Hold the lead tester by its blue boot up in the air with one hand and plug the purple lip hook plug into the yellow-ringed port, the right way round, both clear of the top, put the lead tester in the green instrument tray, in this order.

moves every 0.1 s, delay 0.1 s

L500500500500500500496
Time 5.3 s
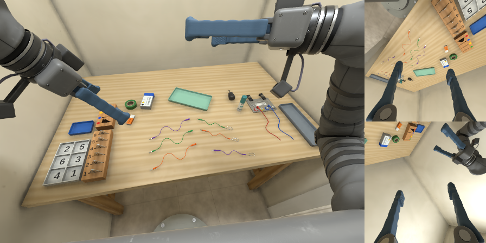C550 R510529336412519544452460422124e612588311 L452568322522591536425492566124e375564294

R501502500500500499500 L502502501
R501506499500499498491 L506505502501499500486
R503513499500497495500 L514511505502497499500e506503505
R506521498499496492485 L523517508503495498483e509503508
R509530498499494488500 L533525511504494498500e513504511
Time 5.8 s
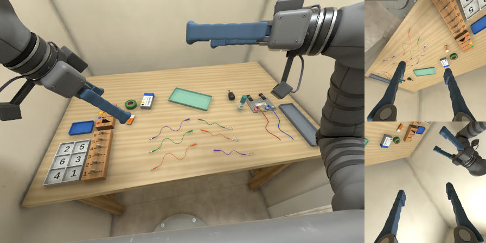C550 R511531336412520543452461421115e613588310 L454569323522590537425492565110e376564295

R511538497499492484488 L542532514506493497482e518504516
R513545497499491481500 L548537516507491496500e522502519
R514549496499490480489 L552540517507490496481e526499521
R515550496498490479500 L553540517507490496500e530495524
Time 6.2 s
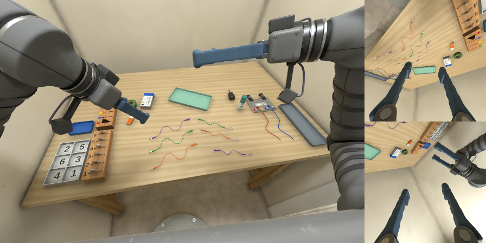C550 R514543335414535536453468418094e619587305 L467579328521588544419490558078e382565300

R515551496498490479489 L554541517508491496482e534492525
R515551496498490479500 L553540518508491495500e537485526
R516551496499489479491 L553540517507491495487e540472526
R516551496499489479500 L549538516505492494500e539470523
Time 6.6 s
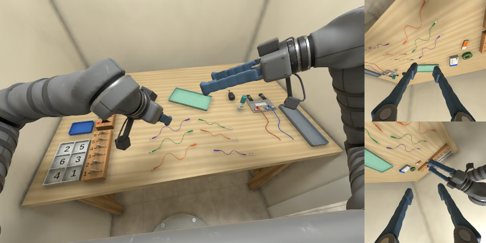C550 R519560334421556525456478413072e626583300 L485593334518583553412489547045e393562309

R516550496499490479494 L543535513502493493494e535479518
R516550496499490479500 L535530509497496491500e522497510
R516550496499490478496 L529525504492499489496e507510503
R516550496499490478500 L523520500487502487500e493522495
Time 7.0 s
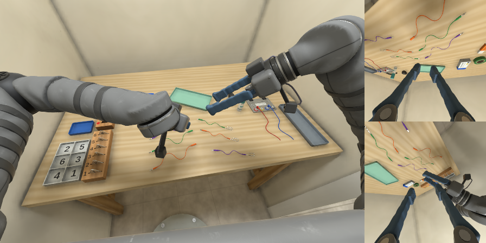C550 R524578333435574516463487408058e630579298 L500605339519580557408494539028e406554316

R516550496499490479496 L518516497484503485497e483532490
R517549496498490479500 L515513496483504484500
R517549496498490479490 L514512495482505483496
R517549496499490478500 L513512495482505483500
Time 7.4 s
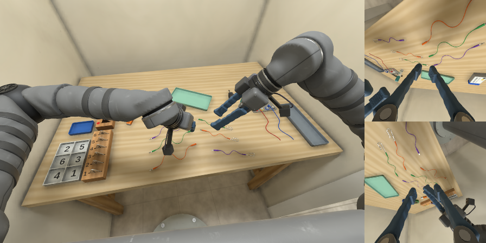C550 R530595331453588508473494404050e630575300 L507612338533584543410515540021e403563314

R517549496499490478500 L513512495482505484497
R517548497499490479500 L513512495482505484500
R516547497499490480500 L513511495482505484497
R514542497499491482500 L513511495482505484500
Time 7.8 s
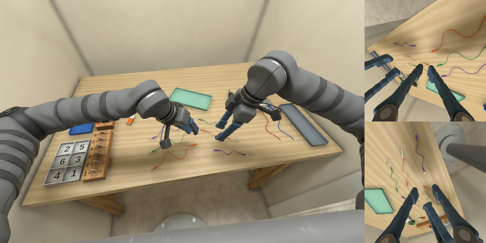C550 R535612330476597502484498401040e627573304 L512616337551583523417540539014e398576309

R513536497499492484500 L513511495482505484489
R510527499500494488500 L513511495482505484500
R507519499500496491500 L512511495482505484500
R504511499 L512510495482505484500
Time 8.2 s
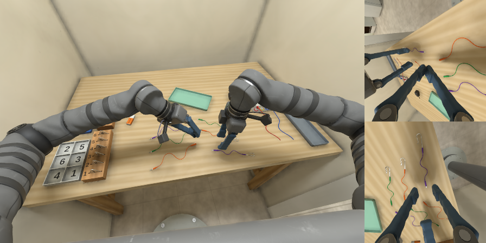C550 R540625329495600500494499400040e623573308 L516620335566575502429562533000e397587304

R501505499500499497500 L512510495483504484500
L511509495484504486500
R500500500 L510508495486503488500
L508506497489503491500
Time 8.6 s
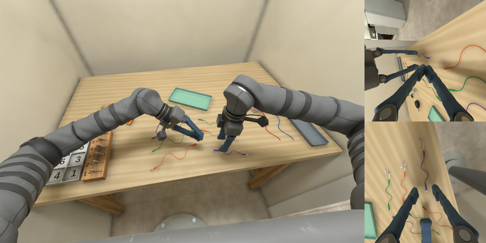C550 R541628329500600500496500400040e621573310 L520623333578560484443579522000e400597300

L506504498493502493500
L503502499496501496500
hold
hold
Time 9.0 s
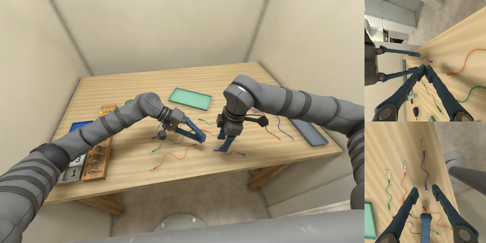C550 R541628329500600500496500400040e621573310 L523625332583551476452586515000e402601298

hold
L500500500e497494503
Le493484507
Le490475511
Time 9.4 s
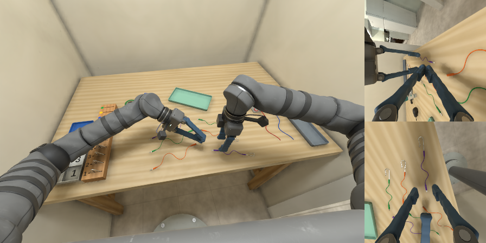C550 R541628329500600500496500400040e621573310 L523625332583550476452587514000e402601298

Le489471513
Le491470513
hold
hold
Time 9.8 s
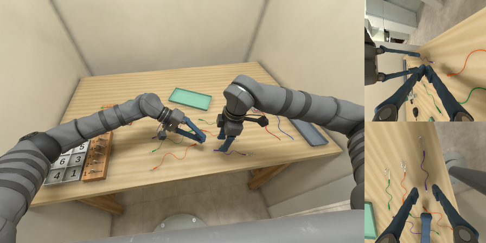C550 R541628329500600500496500400040e621573310 L523625332583550476452586514000e399592302

hold
hold
R500505500500500500474 L503504499
R500511500 L508508497
R500521499 L516515494
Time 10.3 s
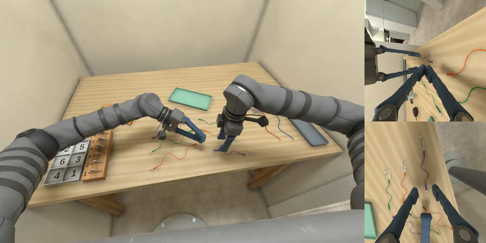C550 R541628329500600500496500400040e621573310 L523625332583550476452587514000e398590303

R499527499500499500500 L523521492
R499528499e499517494 L525524491
R499524500 L525524492
R500518500 L518521494
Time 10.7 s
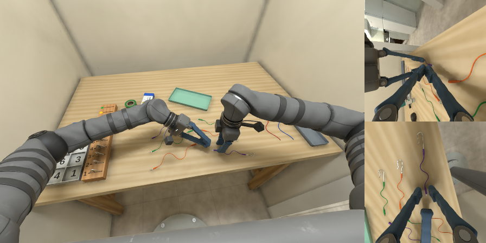C550 R541636329500600500496500400014e621577309 L529631330583550475452587514000e404594304

R500513500 L512517496500499500500
R500509500 L506513498
R500506500 L503510499
L501507500
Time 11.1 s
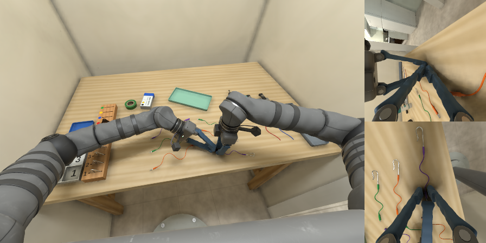C550 R541642329500600500496500400014e621580307 L535638328583550475452587514000e408598303

L500505500
hold
hold
R500502500500500500494
hold
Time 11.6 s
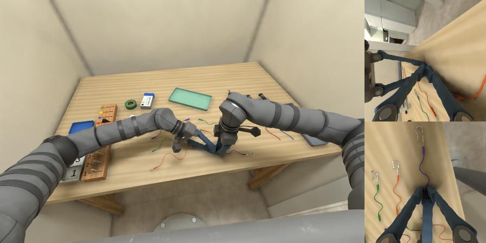C550 R541642329500600500496500400014e621580307 L535639328583550476452587514000e408598303

hold
hold
R500501500500500500503
hold
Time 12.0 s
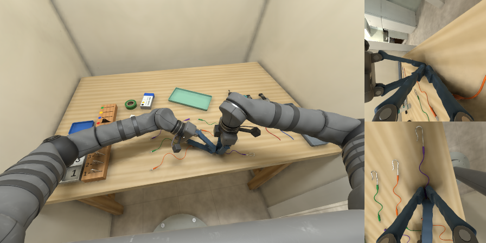C550 R541642329500600500496500400006e621581307 L535639328583550476452587514000e408599303

R500501500500500500495
hold
hold
hold
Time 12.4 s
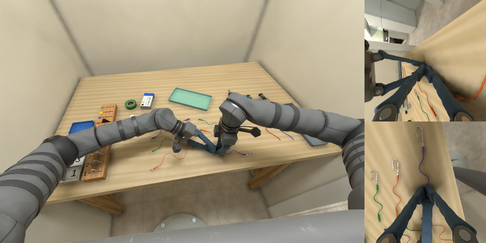C550 R541642329500600500496500400007e621581307 L535639328583550476452587514000e408599303

hold
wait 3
R500500500
R500498500
R501495500
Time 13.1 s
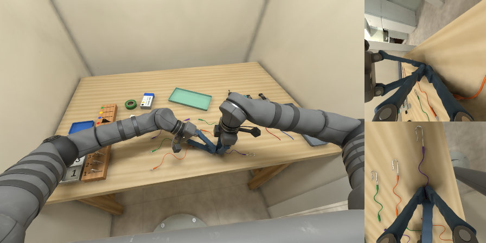C550 R541642329500600500496500400004e621581307 L535639328583550476452587514000e408599303

R501492500
R502489500 L499502500
R502486500
R502482501 L496499501
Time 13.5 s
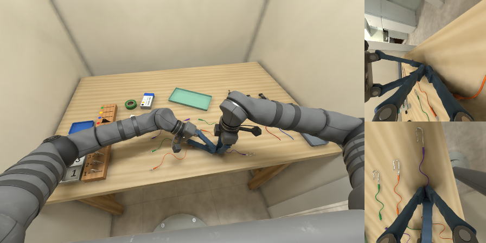C550 R541640329500600500496500400004e621580307 L535639328583550476452587514000e408599303

R502477502 L493496501
R503467505 L486488503
R503457507 L481480505
R503446511 L475470508
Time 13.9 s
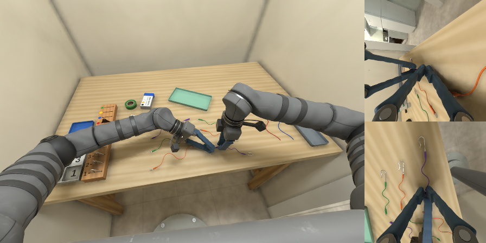C550 R542633330500600500496500400004e622575308 L533638329583550476452587514000e406598303

R503440512 L470463511501500500510
R503441512e496469511 L466460516502499502508
R502446511 L462460523503498505518
R502459508 L459465530505496508500
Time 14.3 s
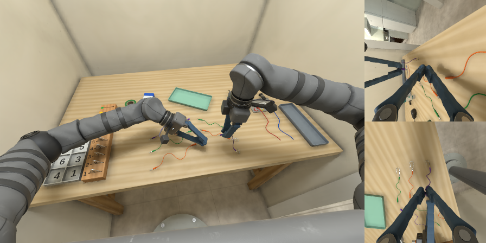C550 R543613334500600500496500400004e622565312 L523627332583551477451586515005e398591302

R501471506 L457471537507495511522e478456505
R501485503 L455478543509493514500
L454483548511492516515
L453485550511491517500
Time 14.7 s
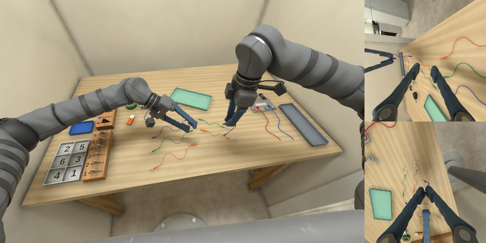C550 R543602336500600500496500400004e621558314 L508616343578562486441579518032e390577304

L452486551512491518513
L453489552511491518500
L454492553511491518508
L455497553510491518500
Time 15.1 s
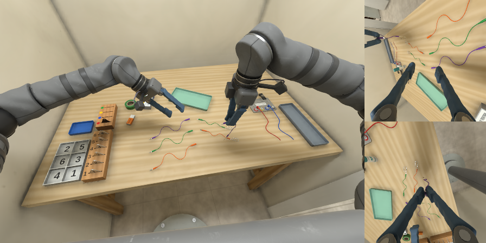C550 R543602336500600500496500400004e621558314 L492611360564577503424562520058e387563305

L456502554510492519506
L458508555509492519500
L459513556508493520512
L460516556507493520500
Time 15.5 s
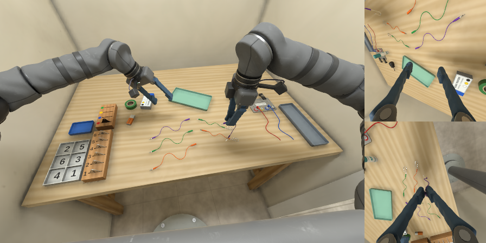C550 R543602336500600500496500400004e621558314 L477611379546587517411543518072e389554307

L460517556507493520500
L461517555507494519500
L463517553507494518500
L468515547506495517500
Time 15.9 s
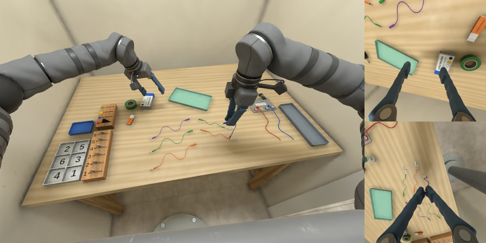C550 R543602336500600500496500400004e621558314 L463617398524594526403521512084e398550313

L473513540505495514500
L481509529504496511500
L487507520503497507500
L494504510502499504500
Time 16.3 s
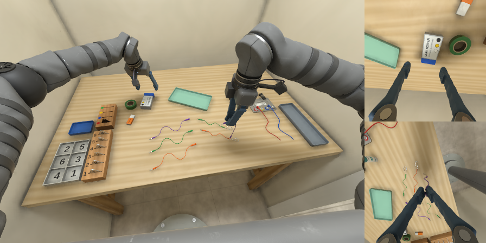C550 R543602336500600500496500400004e621558314 L452622412506595532400504508084e409550318

hold
L499501501501500501500
hold
hold
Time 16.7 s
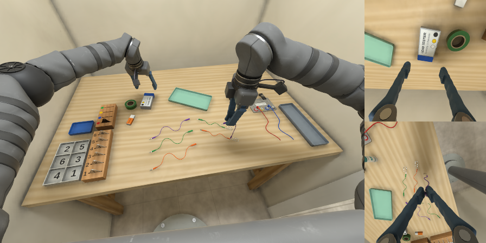C550 R543602336500600500496500400004e621558314 L451623414502594533400500507084e412550319

hold
L501504500
L501508501
L501516501
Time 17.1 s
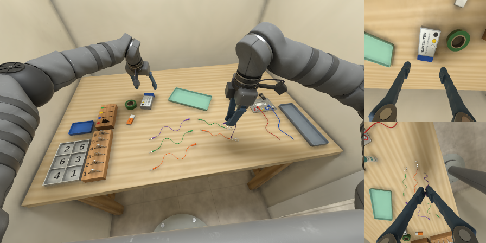C550 R543602336500600500496500400004e621558314 L451623414502594534400500506084e412550319

L501522502
L501529502
L501531503
L501528502
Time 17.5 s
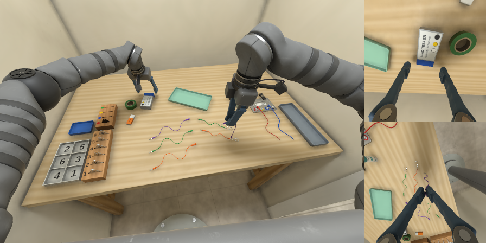C550 R543602336500600500496500400004e621558314 L451631415502594534400500506084e413554319

L501524502
L500517502
L500512502
hold
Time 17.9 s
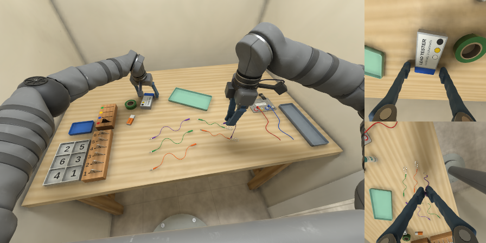C550 R543602336500600500496500400004e621558314 L451639416502594534400500506084e416560320

hold
hold
L500500499500499500461
hold
hold
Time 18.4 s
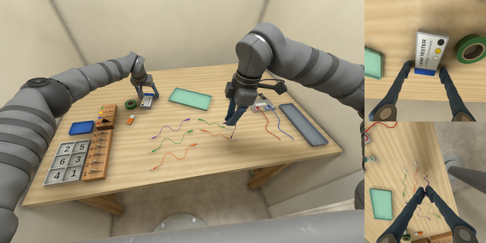C550 R543602336500600500496500400004e621558314 L451640416502594534400500506084e416560320

hold
hold
hold
hold
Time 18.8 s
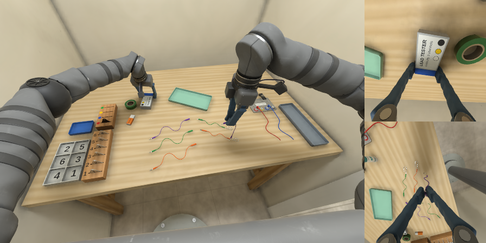C550 R543602336500600500496500400004e621558314 L451640416502594534400500506056e416560320

hold
R499499501501499501500 L500498500
R499499503501498501500 L500494500
R498498505503495501500 L500485498
R497497508504493502500 L500477496
R496496511506490503500 L501469492501502500500
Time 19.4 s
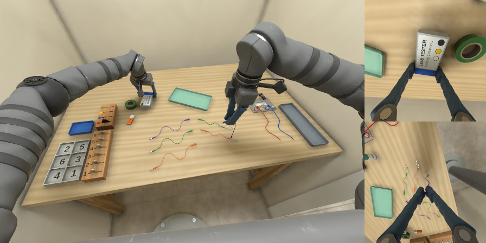C550 R543601337499600502500502400004e621558314 L452637416502594534400500506056e415559320

R495495513507488504500 L502464488501503500500
R494494514508487504500 L506465483502507500500
R493494515509486504500 L510468480503510499500
R493494515509486504500 L516475479505515499500
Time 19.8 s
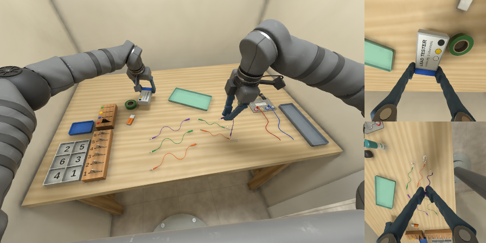C550 R541599341494599509513510401004e622557313 L453625411503593536401499511056e409552318

R493494515509486504500 L520481479507518498500
R493493515509486505500 L523486479508521498500
R494493516509486505500 L524489478508522498500
R494493516509486505500 L524489478508522499500
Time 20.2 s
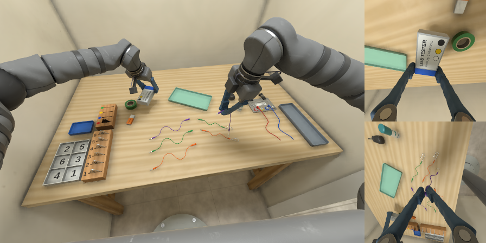C550 R538597347487597518529521407004e623558311 L459619404513590543405499531056e399548313

R494494516509486504500 L525489478508522499500
R493494515509486504500 L525489479509522499500
R493494515509486504500 L525490479509522498500
R493493515509486505500 L525490478509522498500
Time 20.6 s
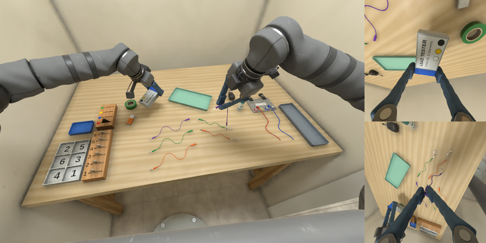C550 R536595352478594525543532415004e625559309 L468615397525585547416495554056e392549310

R493494515509486505500 L524490478508522498500
R493494515509486504500 L525489478509523498500
R493493515509486504500 L524489479509523499500
R493493515509486504500 L525490478509523499500e491501494
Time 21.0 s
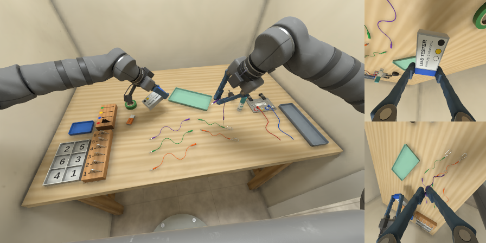C550 R534593357469590530554543428004e627561307 L476611390539579547433489574056e387550306

R493494514508485505500 L525490478509522499500e493500495
R494494515509485505500 L525490478509522498500
R493493515509486505500 L525489477508522498500
R493493514509486504500 L524489478508522498500
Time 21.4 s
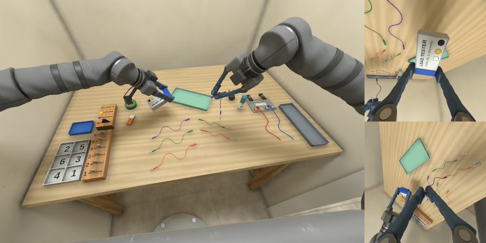C550 R531591362458585532563553443004e629562305 L485608382552573544454481587056e385551304

R493493514509486504500 L524489477509522499500
R493494514509486504500e500510498 L524490478509522499500
R493494515509486505500 L524490477509523499500
R493493515509486505500 L524489477509523498500
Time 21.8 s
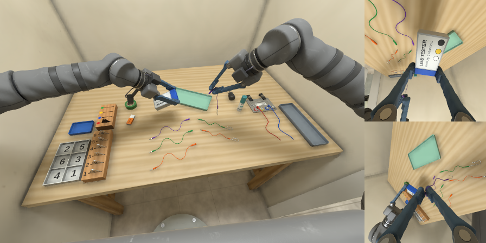C550 R529588367449579533568561460004e629564304 L493604375563569536478471593056e384552304

R493493514509486505500 L524489477509523498500
R493493514509486504500 L524489477509522498500
R493493514509486504500 L525490477509522499500
R493493514508486504500 L524489477509522499500
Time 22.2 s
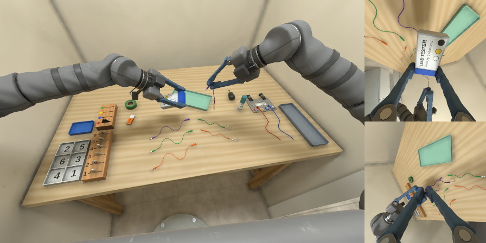C550 R526586372439573532570568478004e629567304 L502601367572564525502461592056e385554304

R494493514508486505500 L524490477509523499500
R494494514508486505500 L524490477509523498500
R494494514509486505500 L524490477509522498500
R493494512509487504500 L523489477509522498500
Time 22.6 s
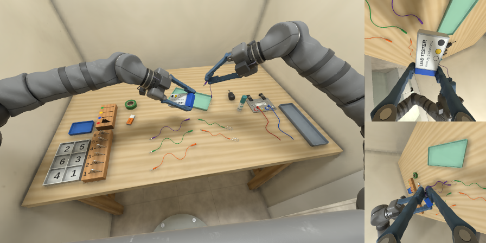C550 R524584377431567527569573497004e627569305 L510597359578561512525451584056e388557306

R492496510508488504500 L522490477509521499500
R491500505507490503500 L519491480507519499500
R490504500505492502500 L516493483506516499500
R489508493504494502500 L512495488505511499500
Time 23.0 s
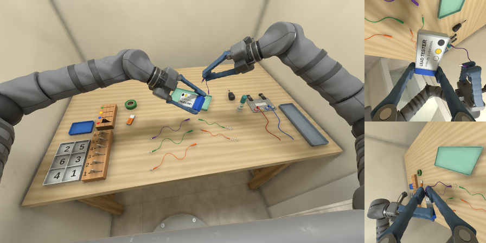C550 R521583380424561523565575513004e624571307 L517594352580560499543443570056e393558309

R488511489 L508496492503507500500
R488512486 L504498496502504500500
R489512487
R492509490
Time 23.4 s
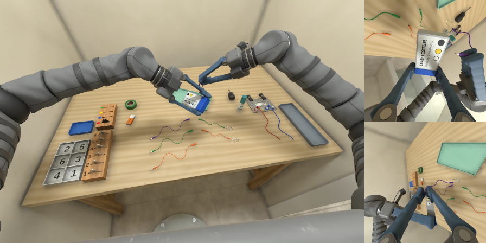C550 R517586376422559521563576518004e624574307 L520593349580559494549441564056e395559311

R495507493
R497504496
hold
hold
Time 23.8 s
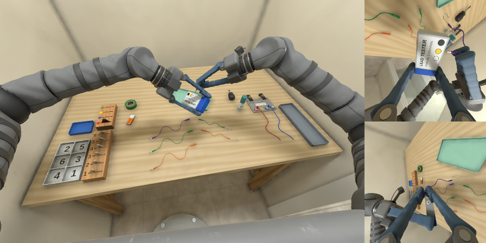C550 R516589374422559521563576518004e624576306 L520593349580559494549441564056e396559311

hold
hold
hold
hold
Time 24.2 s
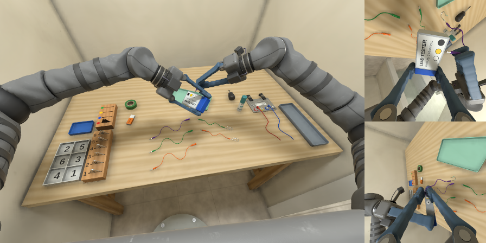C550 R515589374422559521563576518004e624576306 L520593349580559494549441564056e396559311

hold
hold
hold
hold
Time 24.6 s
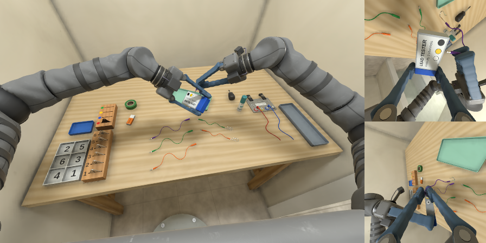C550 R515589374422559521563576518004e624576306 L520593349580559494549441564056e396559311

hold
hold
hold
hold
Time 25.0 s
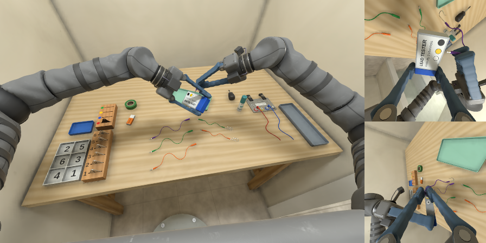C550 R515589374422559521563576518004e624576306 L520593349580559494549441564056e396559311

hold
R500500500500499500500
R500500500500498501500
R500500500501497502500
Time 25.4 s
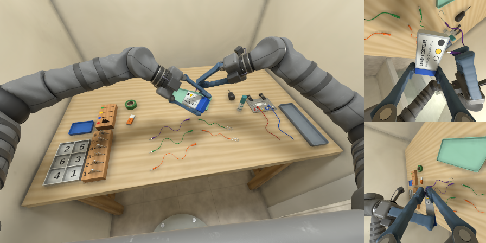C550 R516589374422559521563576518004e624576306 L520593349580559494549441564056e396559311

R500501501501497503500
R500501501502497503500
R500501501502497504500
R500501500502497504500
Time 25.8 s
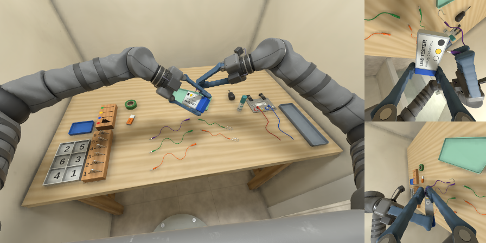C550 R515589374420557519560577521004e624577305 L520593349580559494549441564056e396559311

R500501500501497504500
R499501499501497502500
R498502498
R497502498
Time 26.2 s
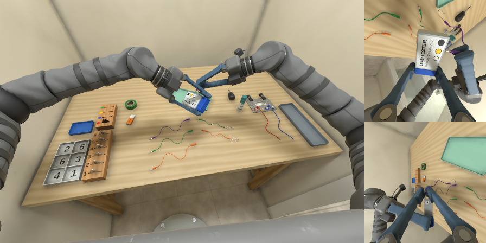C550 R515589374417553517556579524004e624579305 L520593349580559494549441564056e396559311

R497503497
R498503497
R498503497
R498502498499499500500
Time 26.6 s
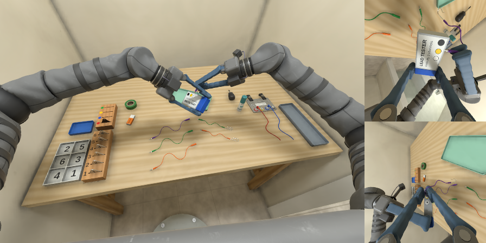C550 R515590373417553517556579525004e624579304 L520593349580559494549441564056e396559311

R498502498
hold
hold
hold
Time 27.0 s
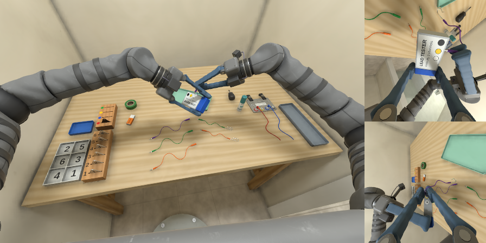C550 R514590373417553516556579525004e624579305 L520593349580559494548441565056e395559311

hold
hold
hold
hold
R499501498500499500500
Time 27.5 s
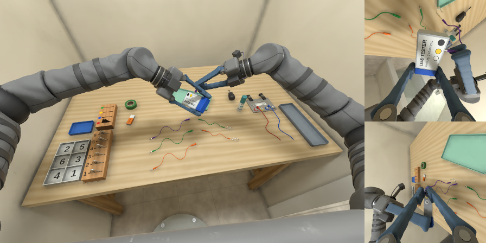C550 R514591372417553516556579525004e624579305 L520593349580559494549441565056e395559311

R498502497
R497503496
R496504496500499500500
R496504495
R495505495499499500500
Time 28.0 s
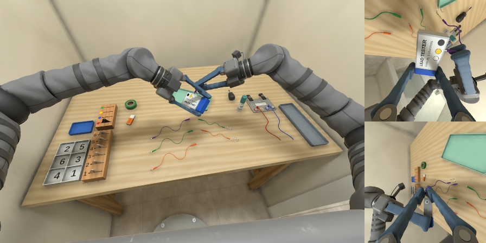C550 R514591372417553516556579525004e624580304 L520593349580559494548441565056e395559311

R495505494
R494506493499498500500
R494506493
R494506493498498500500
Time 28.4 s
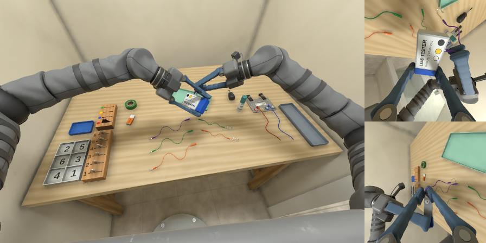C550 R513592371417553515555579526004e624580304 L520594348580559494548442566056e395559311

hold
R495505494
L502496504
R497504495
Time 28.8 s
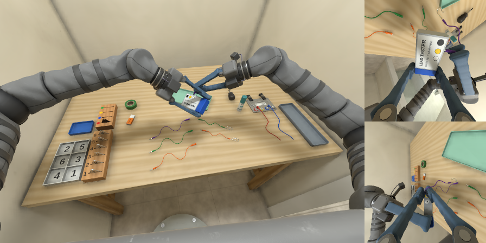C550 R513592371417553515555579525004e624580304 L520594348580559493548443566056e395559311

R498502497500499500500
R500500499500500500500
R501499501501501500500
R502498502
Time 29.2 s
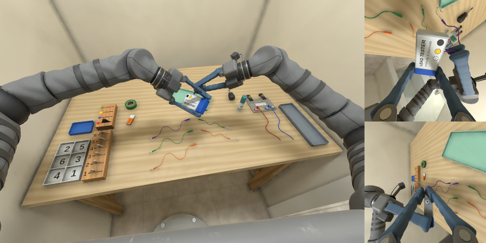C550 R513592371417553515555579526004e624580304 L520594348580559493548442566056e395559311

R502498502
hold
hold
hold
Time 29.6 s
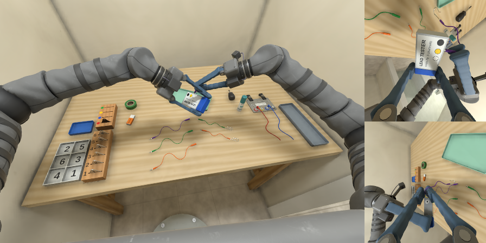C550 R514591372417553516555579526004e624580304 L520593349580559493549441564056e396559311

hold
R500501500499500500500
R500501500499499501500
R499501499498498501500
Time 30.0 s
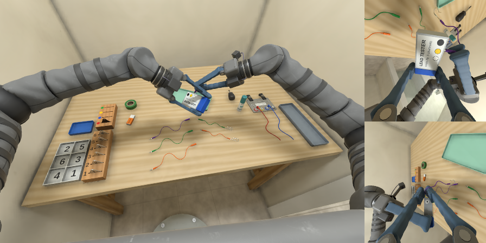C550 R514591372417553516555579526004e624580304 L520593349580559493549441564056e396559311

R499502498497498501500
R498502497
R497503496498499500500
R496504495
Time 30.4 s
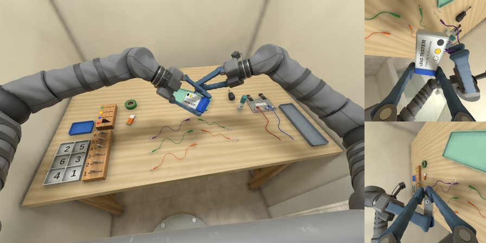C550 R514591372416552513554581524004e624580305 L520593349580559494549441565056e396559311

R495505494499498500500
R495506494
R495506493
R494507492498498499500
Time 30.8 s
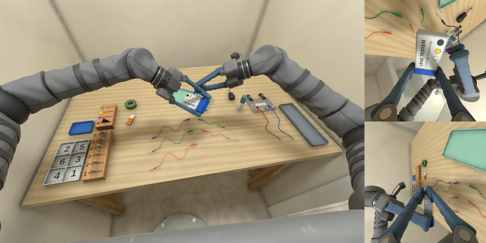C550 R513592371416552512554581524004e623581305 L520593348580559494548442566056e395559311

R494507491
R493507492
R494507492
hold
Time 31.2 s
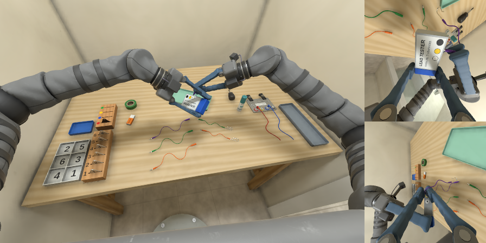C550 R512592370416553512554581524004e623581305 L520594348580559493548443567056e395559311

hold
R497504494
R498503496499499500500
R499502497
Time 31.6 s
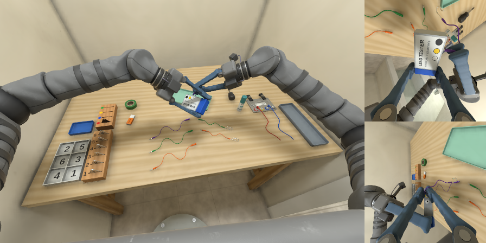C550 R512593370416553512554581524004e623581305 L520594348580559493548443567056e395559311

R501500499500500500500
R502499501
R503498502500501500500
R503498502
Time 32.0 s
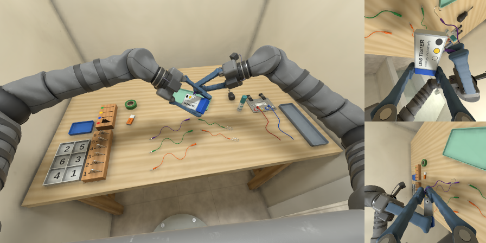C550 R513592371416552512554581525004e623581305 L520593348580559493548442565056e396559311

R503497502
hold
R501498500501500500500
R500499500
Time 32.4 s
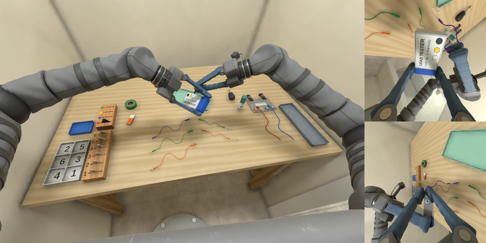C550 R514591372416552513554581524004e623580305 L520593349580559494549440564056e396559311

hold
hold
hold
hold
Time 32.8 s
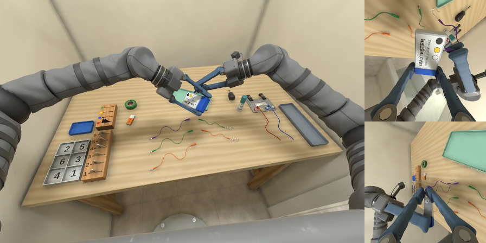C550 R513591372416552513554581524004e623580305 L520593349580559494549440564056e396559311

R500500499
R499501499
R498502499
R497503498
R496504498
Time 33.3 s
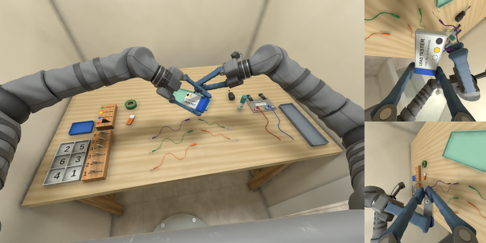C550 R513591372416552513554581525004e623580305 L520593349580559494549441564056e396559311

R496504497
R495505496
R495505496
R495505495
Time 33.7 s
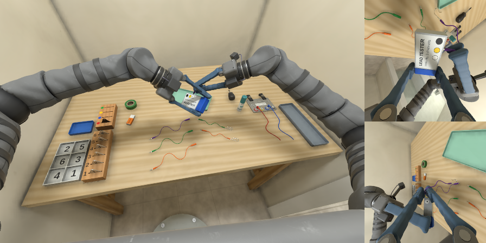C550 R513592372416552514554580525004e623581305 L520593349580559494548442565056e395559311

R496505496
R496505496
hold
hold
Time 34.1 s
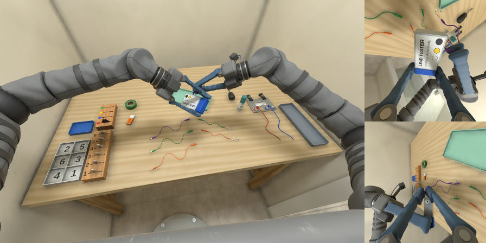C550 R512592371416552514554580525004e623581305 L520594349580559494548442566056e395559311

hold
hold
R497505497498498500500
R496505497496497500500
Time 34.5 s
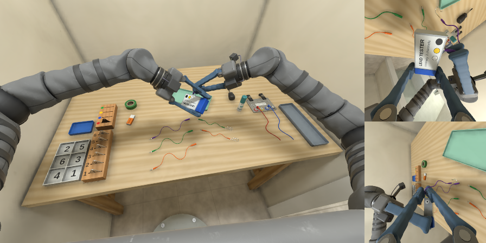C550 R512592371416552514554580525004e623581305 L520594349580559494548442566056e395559311

R496505497494496500500
R496504497494496500500
R496505496495497500500
R495505495496497500500
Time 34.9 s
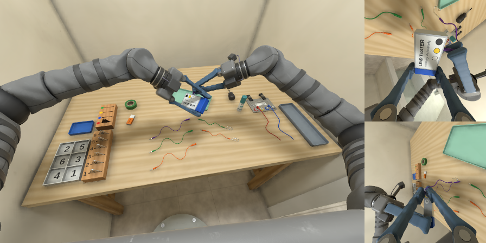C550 R512593371415552509553582523004e622581306 L520594349580559494548442566056e395559311

R495506495
R495506494
R495506494
R495506494
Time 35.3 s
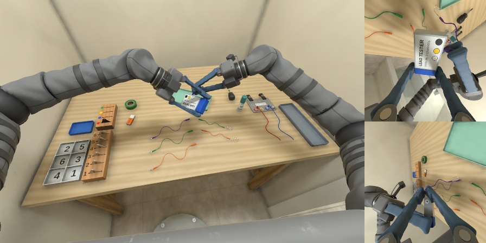C550 R511593371415552506552582522004e621581307 L520594348580559494548443567057e395559311

hold
hold
R497505495
hold
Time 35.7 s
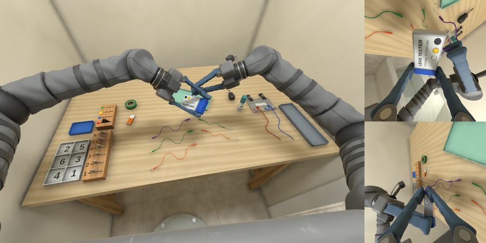C550 R511594370415552506552582522004e621581307 L520594348580559493548443567057e395559311

hold
hold
hold
R497503496
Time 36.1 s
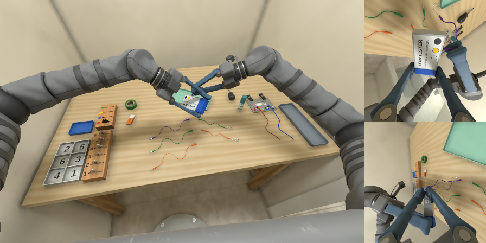C550 R511594370415552506552582522004e621581307 L520594348580559493548443567057e395559311

R498502497500500500500
R500500500
R501499502500501500500
R502497504500501500500
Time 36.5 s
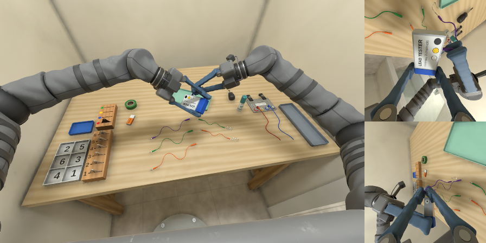C550 R511593370415552506552582522004e621581307 L520594348580559493548442566057e395559311

R503496504501501500500
R503496504501501500500
R503497504501501500500
hold
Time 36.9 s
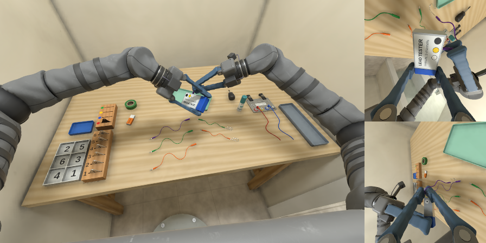C550 R512592372415552508552582522004e621581307 L520593349580559494549440564057e396559311

R501498503
hold
hold
hold
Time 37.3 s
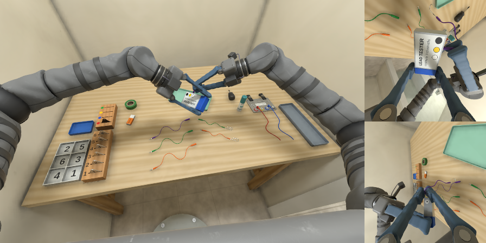C550 R512592372415552508553582522004e621581307 L520593350580559494549440563056e396559311

hold
hold
hold
hold
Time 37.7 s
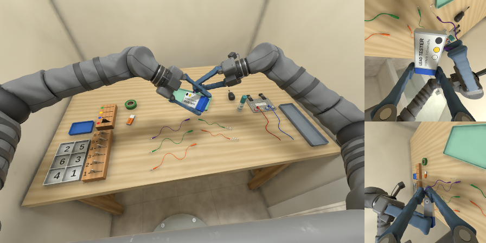C550 R512592372415552508553582522004e621580307 L520593350580559494549440563056e396559311

R500499501500500500516
hold
hold
hold
hold
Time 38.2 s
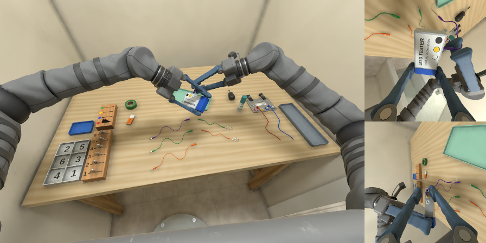C550 R512591372415552508553582522022e621580307 L520593349580559494549441564056e396559311

hold
R502499500 L498501500
R504498500 L496503500
R508494500500501500513 L491506499
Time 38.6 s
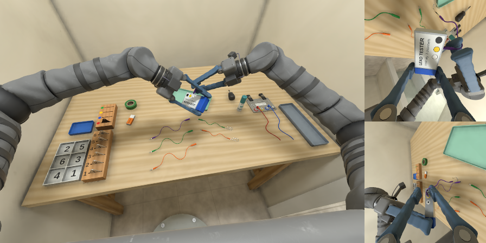C550 R512591372415552508553582522022e621580307 L520593349580559494549441564056e396559311

R512490500 L485509498501501501500
R514487500498501498526 L479511497503503503500
R513485500497501496500 L475513497504505506500
R508484500495503494507 L474511496506507508500
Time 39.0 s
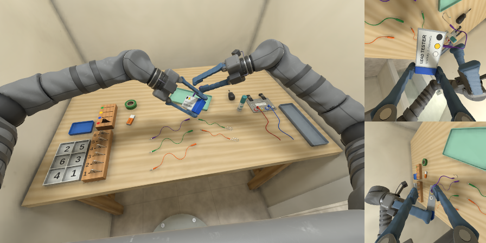C550 R515589372415553509553582521048e623579306 L516595349580560494550440563056e392560309

R500485498493504492500 L476508496509510511500
R493487496492504490500 L478504496511512513500
R487489495491504489500 L481502496512514514500
R485491494490505488505 L482500496512514514500
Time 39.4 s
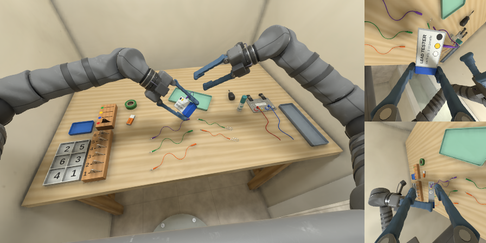C550 R516584372420560508561578513055e622572309 L507599347572569492562441551056e390555308

R484491494490505488500 L482499496513514515500
R484491494490505488503 L482499497513514515500e506467502
R484491494490505488500 L482499497513514515500e507467501
R484491495490505488500 L482499497513514515500
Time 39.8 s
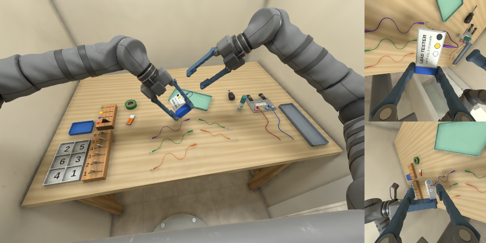C550 R511581370430571504571570501063e616565317 L501599346558581493579447531056e391546309

R484491495490505488500 L482499497512514515500
R484490494490505488505 L482499497513514515500
R484490494490505488500 L482499498513514515500
R484490494490505488503 L482498497513514514500
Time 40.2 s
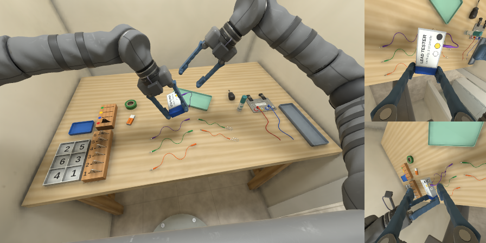C550 R506578368441581499580559488068e607557324 L495599345542591497591459510056e394536309

R484490494491504488500 L482498498512514514500
R484491494491504488500 L482499498512514515500
R484490493490505488500 L482499498513514515500
R484490494490505488505 L482499497513514515500
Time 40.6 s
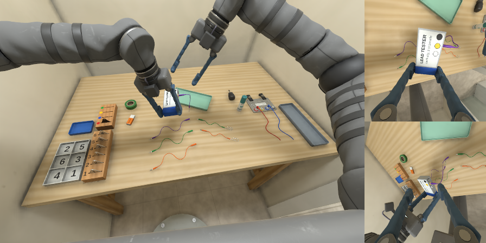C550 R500574366453588492587545478071e597547329 L489598344526596505596475489056e396527308

R483490494490505488500 L482498497513514514500
R483491494491505488503 L482498497512514514500
R484491493491505488500 L483497498512514514500
R485494493492505489500 L484497498511512513500
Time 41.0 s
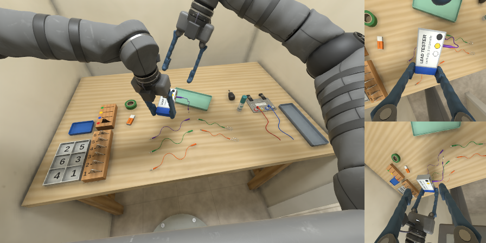C550 R495571364465592484590529468079e584538332 L483598343511598517595494470056e398519306

R486499493492504491500 L486498498510510512500
R487505493494503493500 L489499499508508509500
R489510494495502495500 L493499499506506506500
R491511494497501496503 L496499500503504504500
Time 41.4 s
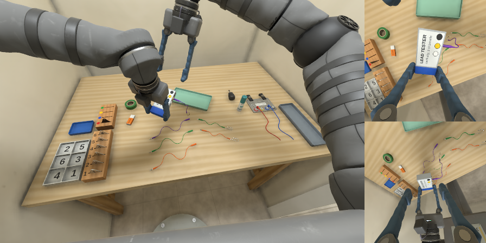C550 R490570361475594476591515462079e574533334 L478598342500596528590512459056e400512304

R494512496 L498499500502502502500
R497509497
hold
hold
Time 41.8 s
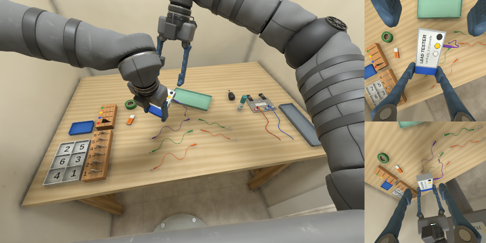C550 R487574360478594474591510461079e570534334 L477597342498595531588517456056e401511304

hold
hold
hold
hold
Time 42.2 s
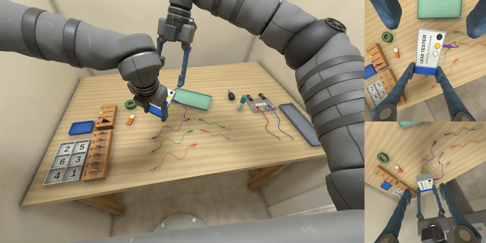C550 R487574359478594474591511461082e571534334 L477597342498595531588517456056e400511304

hold
hold
hold
hold
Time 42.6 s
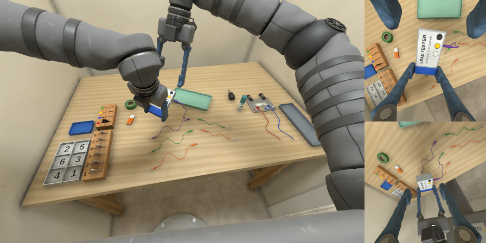C550 R487574359478594474591511461082e571534334 L477597342498595531588517456056e400511304

hold
hold
hold
hold
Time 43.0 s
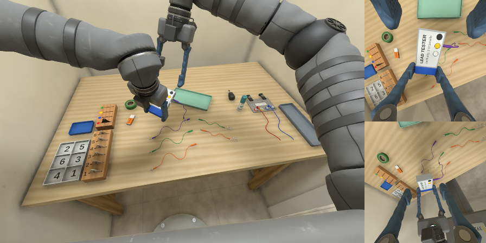C550 R487574359478594474591511461082e571534334 L477597342498595531588517456056e400511304

R500502501499500501500
R500506501497500503500
R501512503494500506500
R502517504492499508500
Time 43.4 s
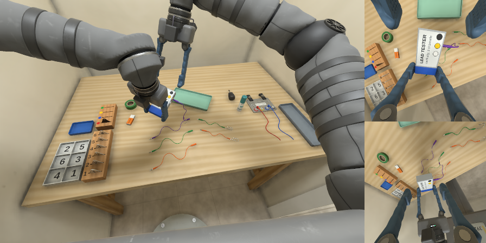C550 R487575360477594473591511460082e571535334 L477597342498595531588517456056e400511304

R503520504491499509500
R502521503491499509500
R499520500493499507500
R497519497496499505500e503524501
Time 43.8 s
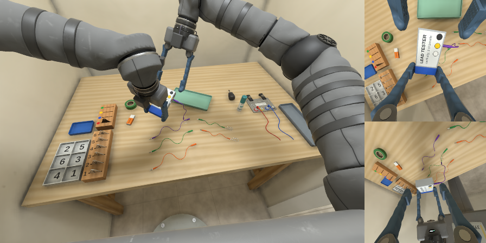C550 R488581361469588464590516460082e573543335 L477597342498595531588517456056e400511304

R496515496e502518500
R497511496499500501500
R498506498
hold
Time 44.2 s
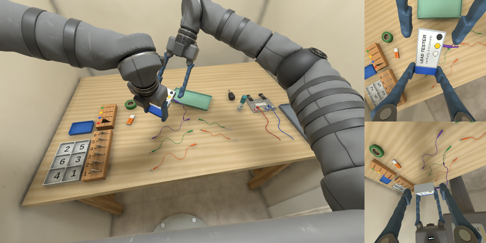C550 R487586360465585460590518460082e574549335 L477597342498595531588517456056e400511304

hold
R500500500500500500463
hold
hold
hold
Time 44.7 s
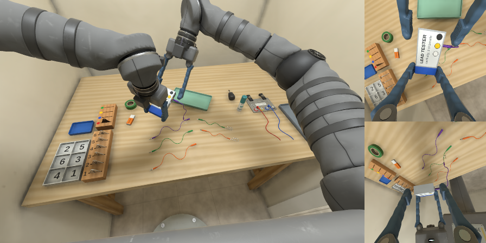C550 R487587360465585460590518460082e574550335 L477597342498595531588517456056e400511304

hold
L500500500
hold
hold
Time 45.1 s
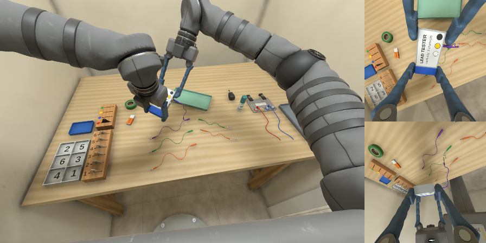C550 R487587360465585460590518460056e574550335 L477597342498595531588517456056e400511304

L500500500500500500525
hold
hold
hold
hold
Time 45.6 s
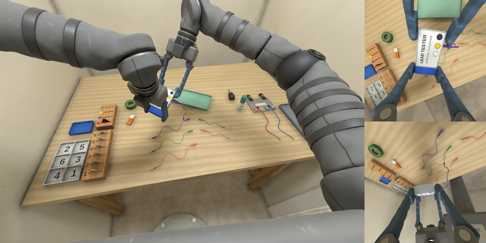C550 R487587360465585460590518460056e574550335 L477597342498595531588516456061e400511304

hold
L500498499
L500495498
R500500501500501501500 L500488496
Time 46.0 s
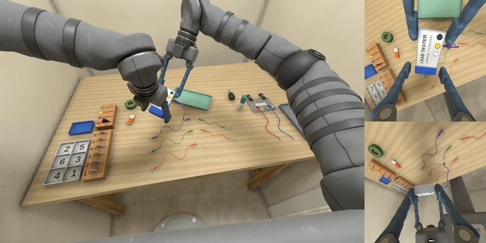C550 R487587360465585460590518460056e574550335 L477597342498595531588517456081e400511304

R501500502500502501500 L500480493
R504500505499505501500 L501473491
R506501509498509502500 L501471490
R508501514497513503500 L501473491
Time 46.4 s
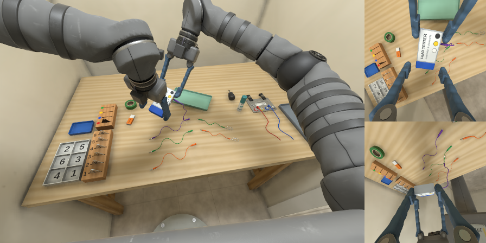C550 R487587361463584461588519457056e575551335 L477590340498595532588517456081e400507301

R510502518496517504500 L500480493
R511502521495520505500 L500487496
R512503523495522506500
R513503524495523506500
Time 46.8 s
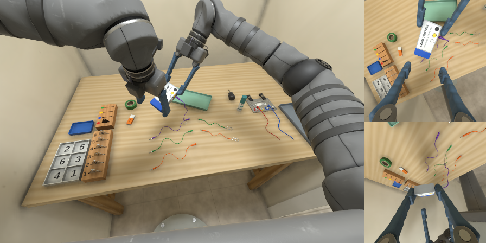C550 R491588367452581466577520439056e580555334 L477583338498595532588517456081e399503298

R513503524495523506500 L500499500
R513502524495522505500
R514503525495522505500
R514503525495522505500
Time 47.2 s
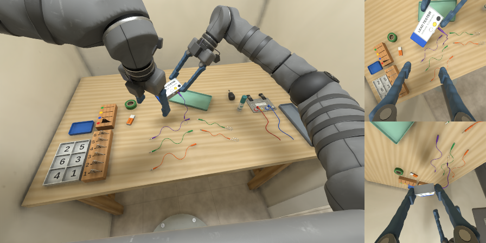C550 R495589375439575476556520420056e588562331 L477583337498595532588516456081e399503298

R514504525495523506500
R513506524495523506500
R514508524495523506500
R514509524496522505500
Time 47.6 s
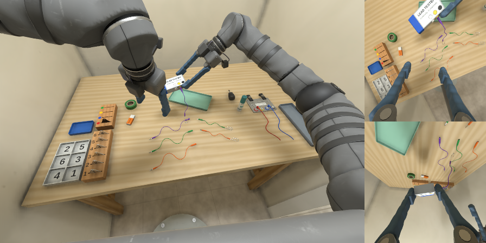C550 R499591384429570489532517407056e594568328 L477583337498595532588517456081e399503298

R514510525496522505500
R514511525495523506500e512523488
R514512525495523506500e511524487
R515512525495523506500
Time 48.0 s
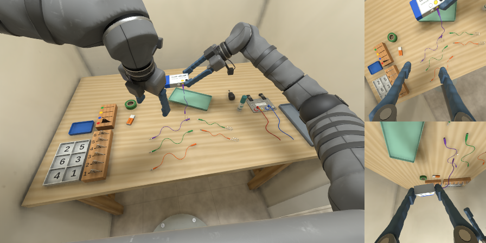C550 R504594392424565505505513401056e599574324 L477583337498595532588517456081e399503298

R515512524495522505500
R515512524495522505500
R514512524496522505500
R513511522496520505500
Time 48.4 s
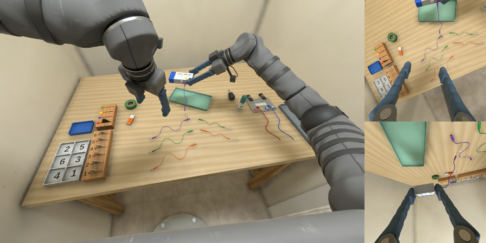C550 R509599401424562521478506403056e602581320 L477583337498595531588517456081e399503298

R512509519497518505500
R510507515497514504500
R507505511498510502500
R504503506499506501500
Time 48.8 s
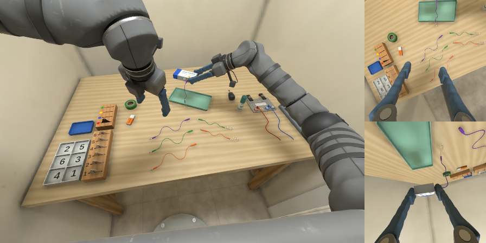C550 R513602407426559533459500409056e604585317 L477583337498595531588517456081e399503298

hold
hold
hold
hold
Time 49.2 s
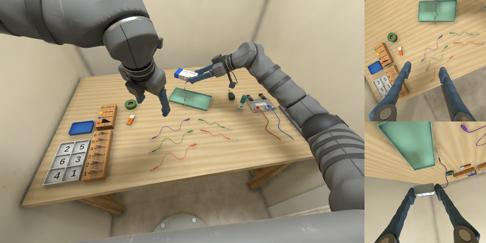C550 R514602408428559536455500411056e605586317 L477583337498595531588517456081e399503298

hold
hold
hold
hold
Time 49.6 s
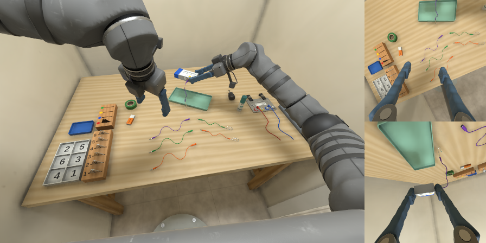C550 R514602408428559536455500411056e605586317 L477583337498595531588517456081e399503298

hold
hold
hold
hold
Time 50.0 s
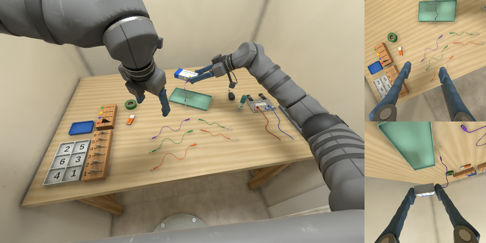C550 R514602408428559536455500411056e605586317 L477583337498595531588517456081e399503298

R500505501
R500513502
R501527503
R502538503500499500500
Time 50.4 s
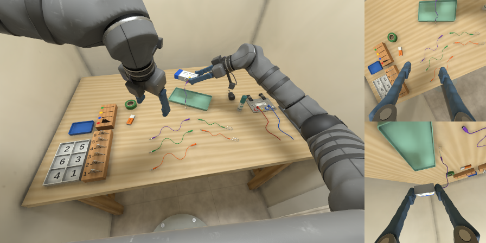C550 R514605408428559536455500411056e604587317 L477583337498595532588517456081e399503298

R503549504
R503555505501499500500
R502555505
R502550503
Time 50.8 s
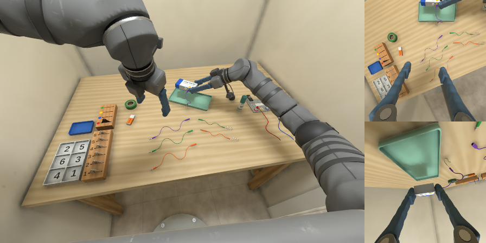C550 R514621410427559535457500410056e602593315 L477583337498595532588517456081e399503298

R501539502500500500500
R500529501
R500520501
R501513500
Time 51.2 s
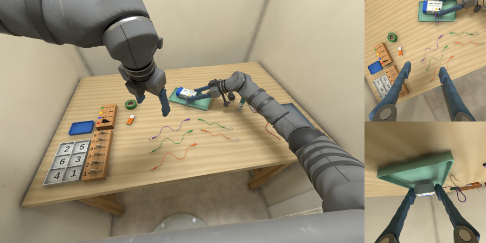C550 R515635411427559535457500410056e599598313 L477583337498595532588517456081e399503298

R500508500
R500505500
hold
hold
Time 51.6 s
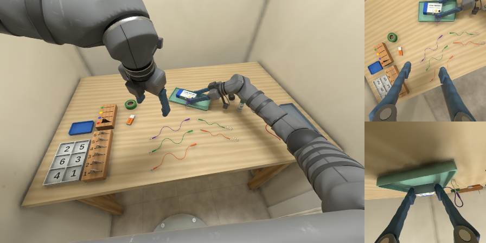C550 R515637411427559535457500410056e598600313 L477583337498595532588517456081e399503298

hold
hold
R500501499501500500513
hold
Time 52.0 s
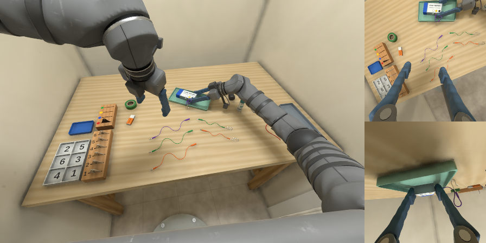C550 R515637411427559535457500410056e598600313 L477583337498595531588517456081e399503298

hold
R500501500
hold
hold
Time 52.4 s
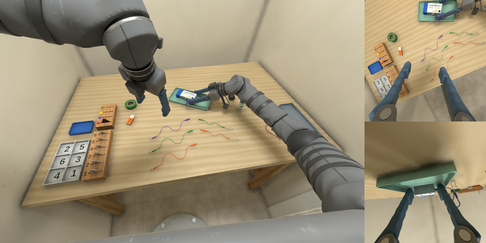C550 R515638410427558535457500410069e599600312 L477583337498595531588517456081e399503298

R500498500
R501495500e500501500
R503488499
R506479497
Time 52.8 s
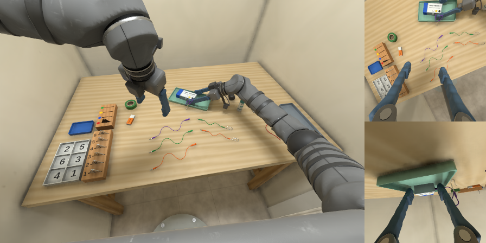C550 R515637411427558535457500410069e599600312 L477583337498595531588517456081e399503298

R510468495500500500506
R514457493
R517449492500499500514
R520443490
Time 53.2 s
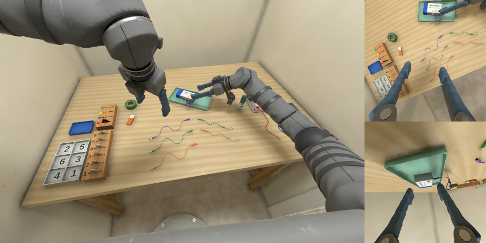C550 R518625409427558536456501410069e603597312 L477583337498595531588517456081e399503298

R520443490499499500519
R519447490
R515457492
R511469494
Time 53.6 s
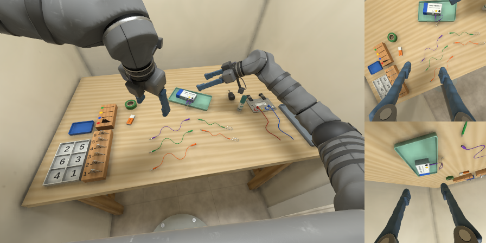C550 R525606406427559535457500410088e611588312 L477583337498595531588516456081e399503298

R507481496
R503491498
R502496500500500500503
hold
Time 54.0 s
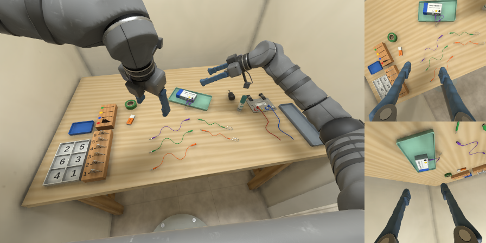C550 R528600404427559535457500410088e614584311 L477583337498595531588517456081e399503298

hold
hold
hold
hold
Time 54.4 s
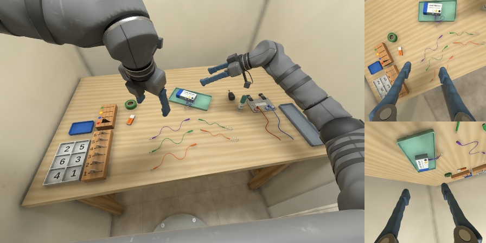C550 R528600405427559535457500410091e614584311 L477583337498595532588517456081e399503298

hold
hold
hold
hold
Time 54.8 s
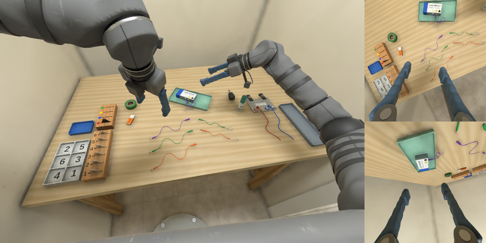C550 R528600405427559535457500410091e614584311 L477583337498595532588517456081e399503298

hold
hold
hold
hold
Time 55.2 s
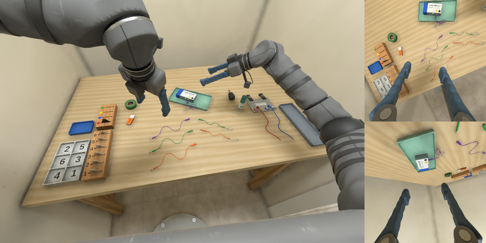C550 R528600405427559535457500410091e614584311 L477583337498595531588517456081e399503298

hold
hold
hold
hold
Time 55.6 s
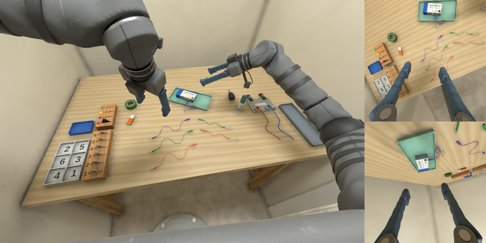C550 R528600405427559535457500410091e614584311 L477583337498595531588517456081e399503298

hold
hold
hold
hold
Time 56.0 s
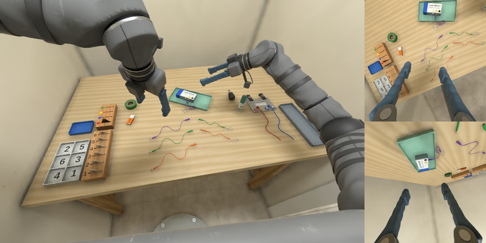C550 R528600405427559535457500410091e614584311 L477583337498595531588517456081e399503298

hold
hold
hold
hold
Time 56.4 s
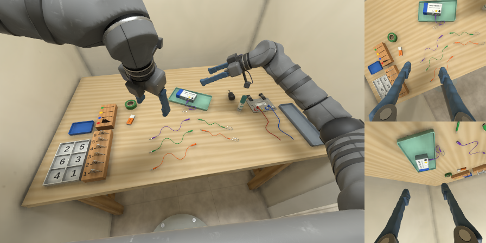C550 R528600405427559535457500410091e614584311 L477583337498595532588517456081e399503298

hold
hold
hold
hold
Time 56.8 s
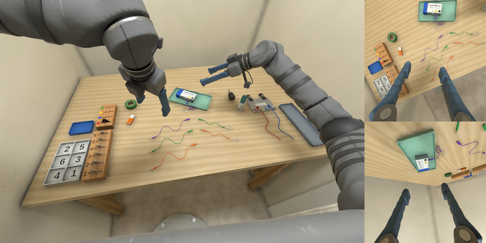C550 R528600405427559535457500410091e614584311 L477583337498595531588517456081e399503298

hold
hold
hold
hold
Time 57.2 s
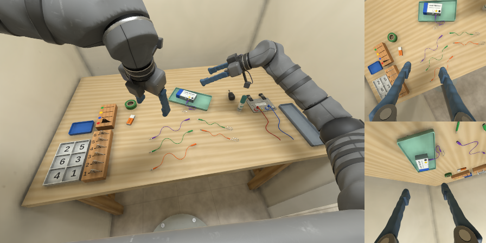C550 R528600405427559535457500410091e614584311 L477583337498595531588517456081e399503298

done
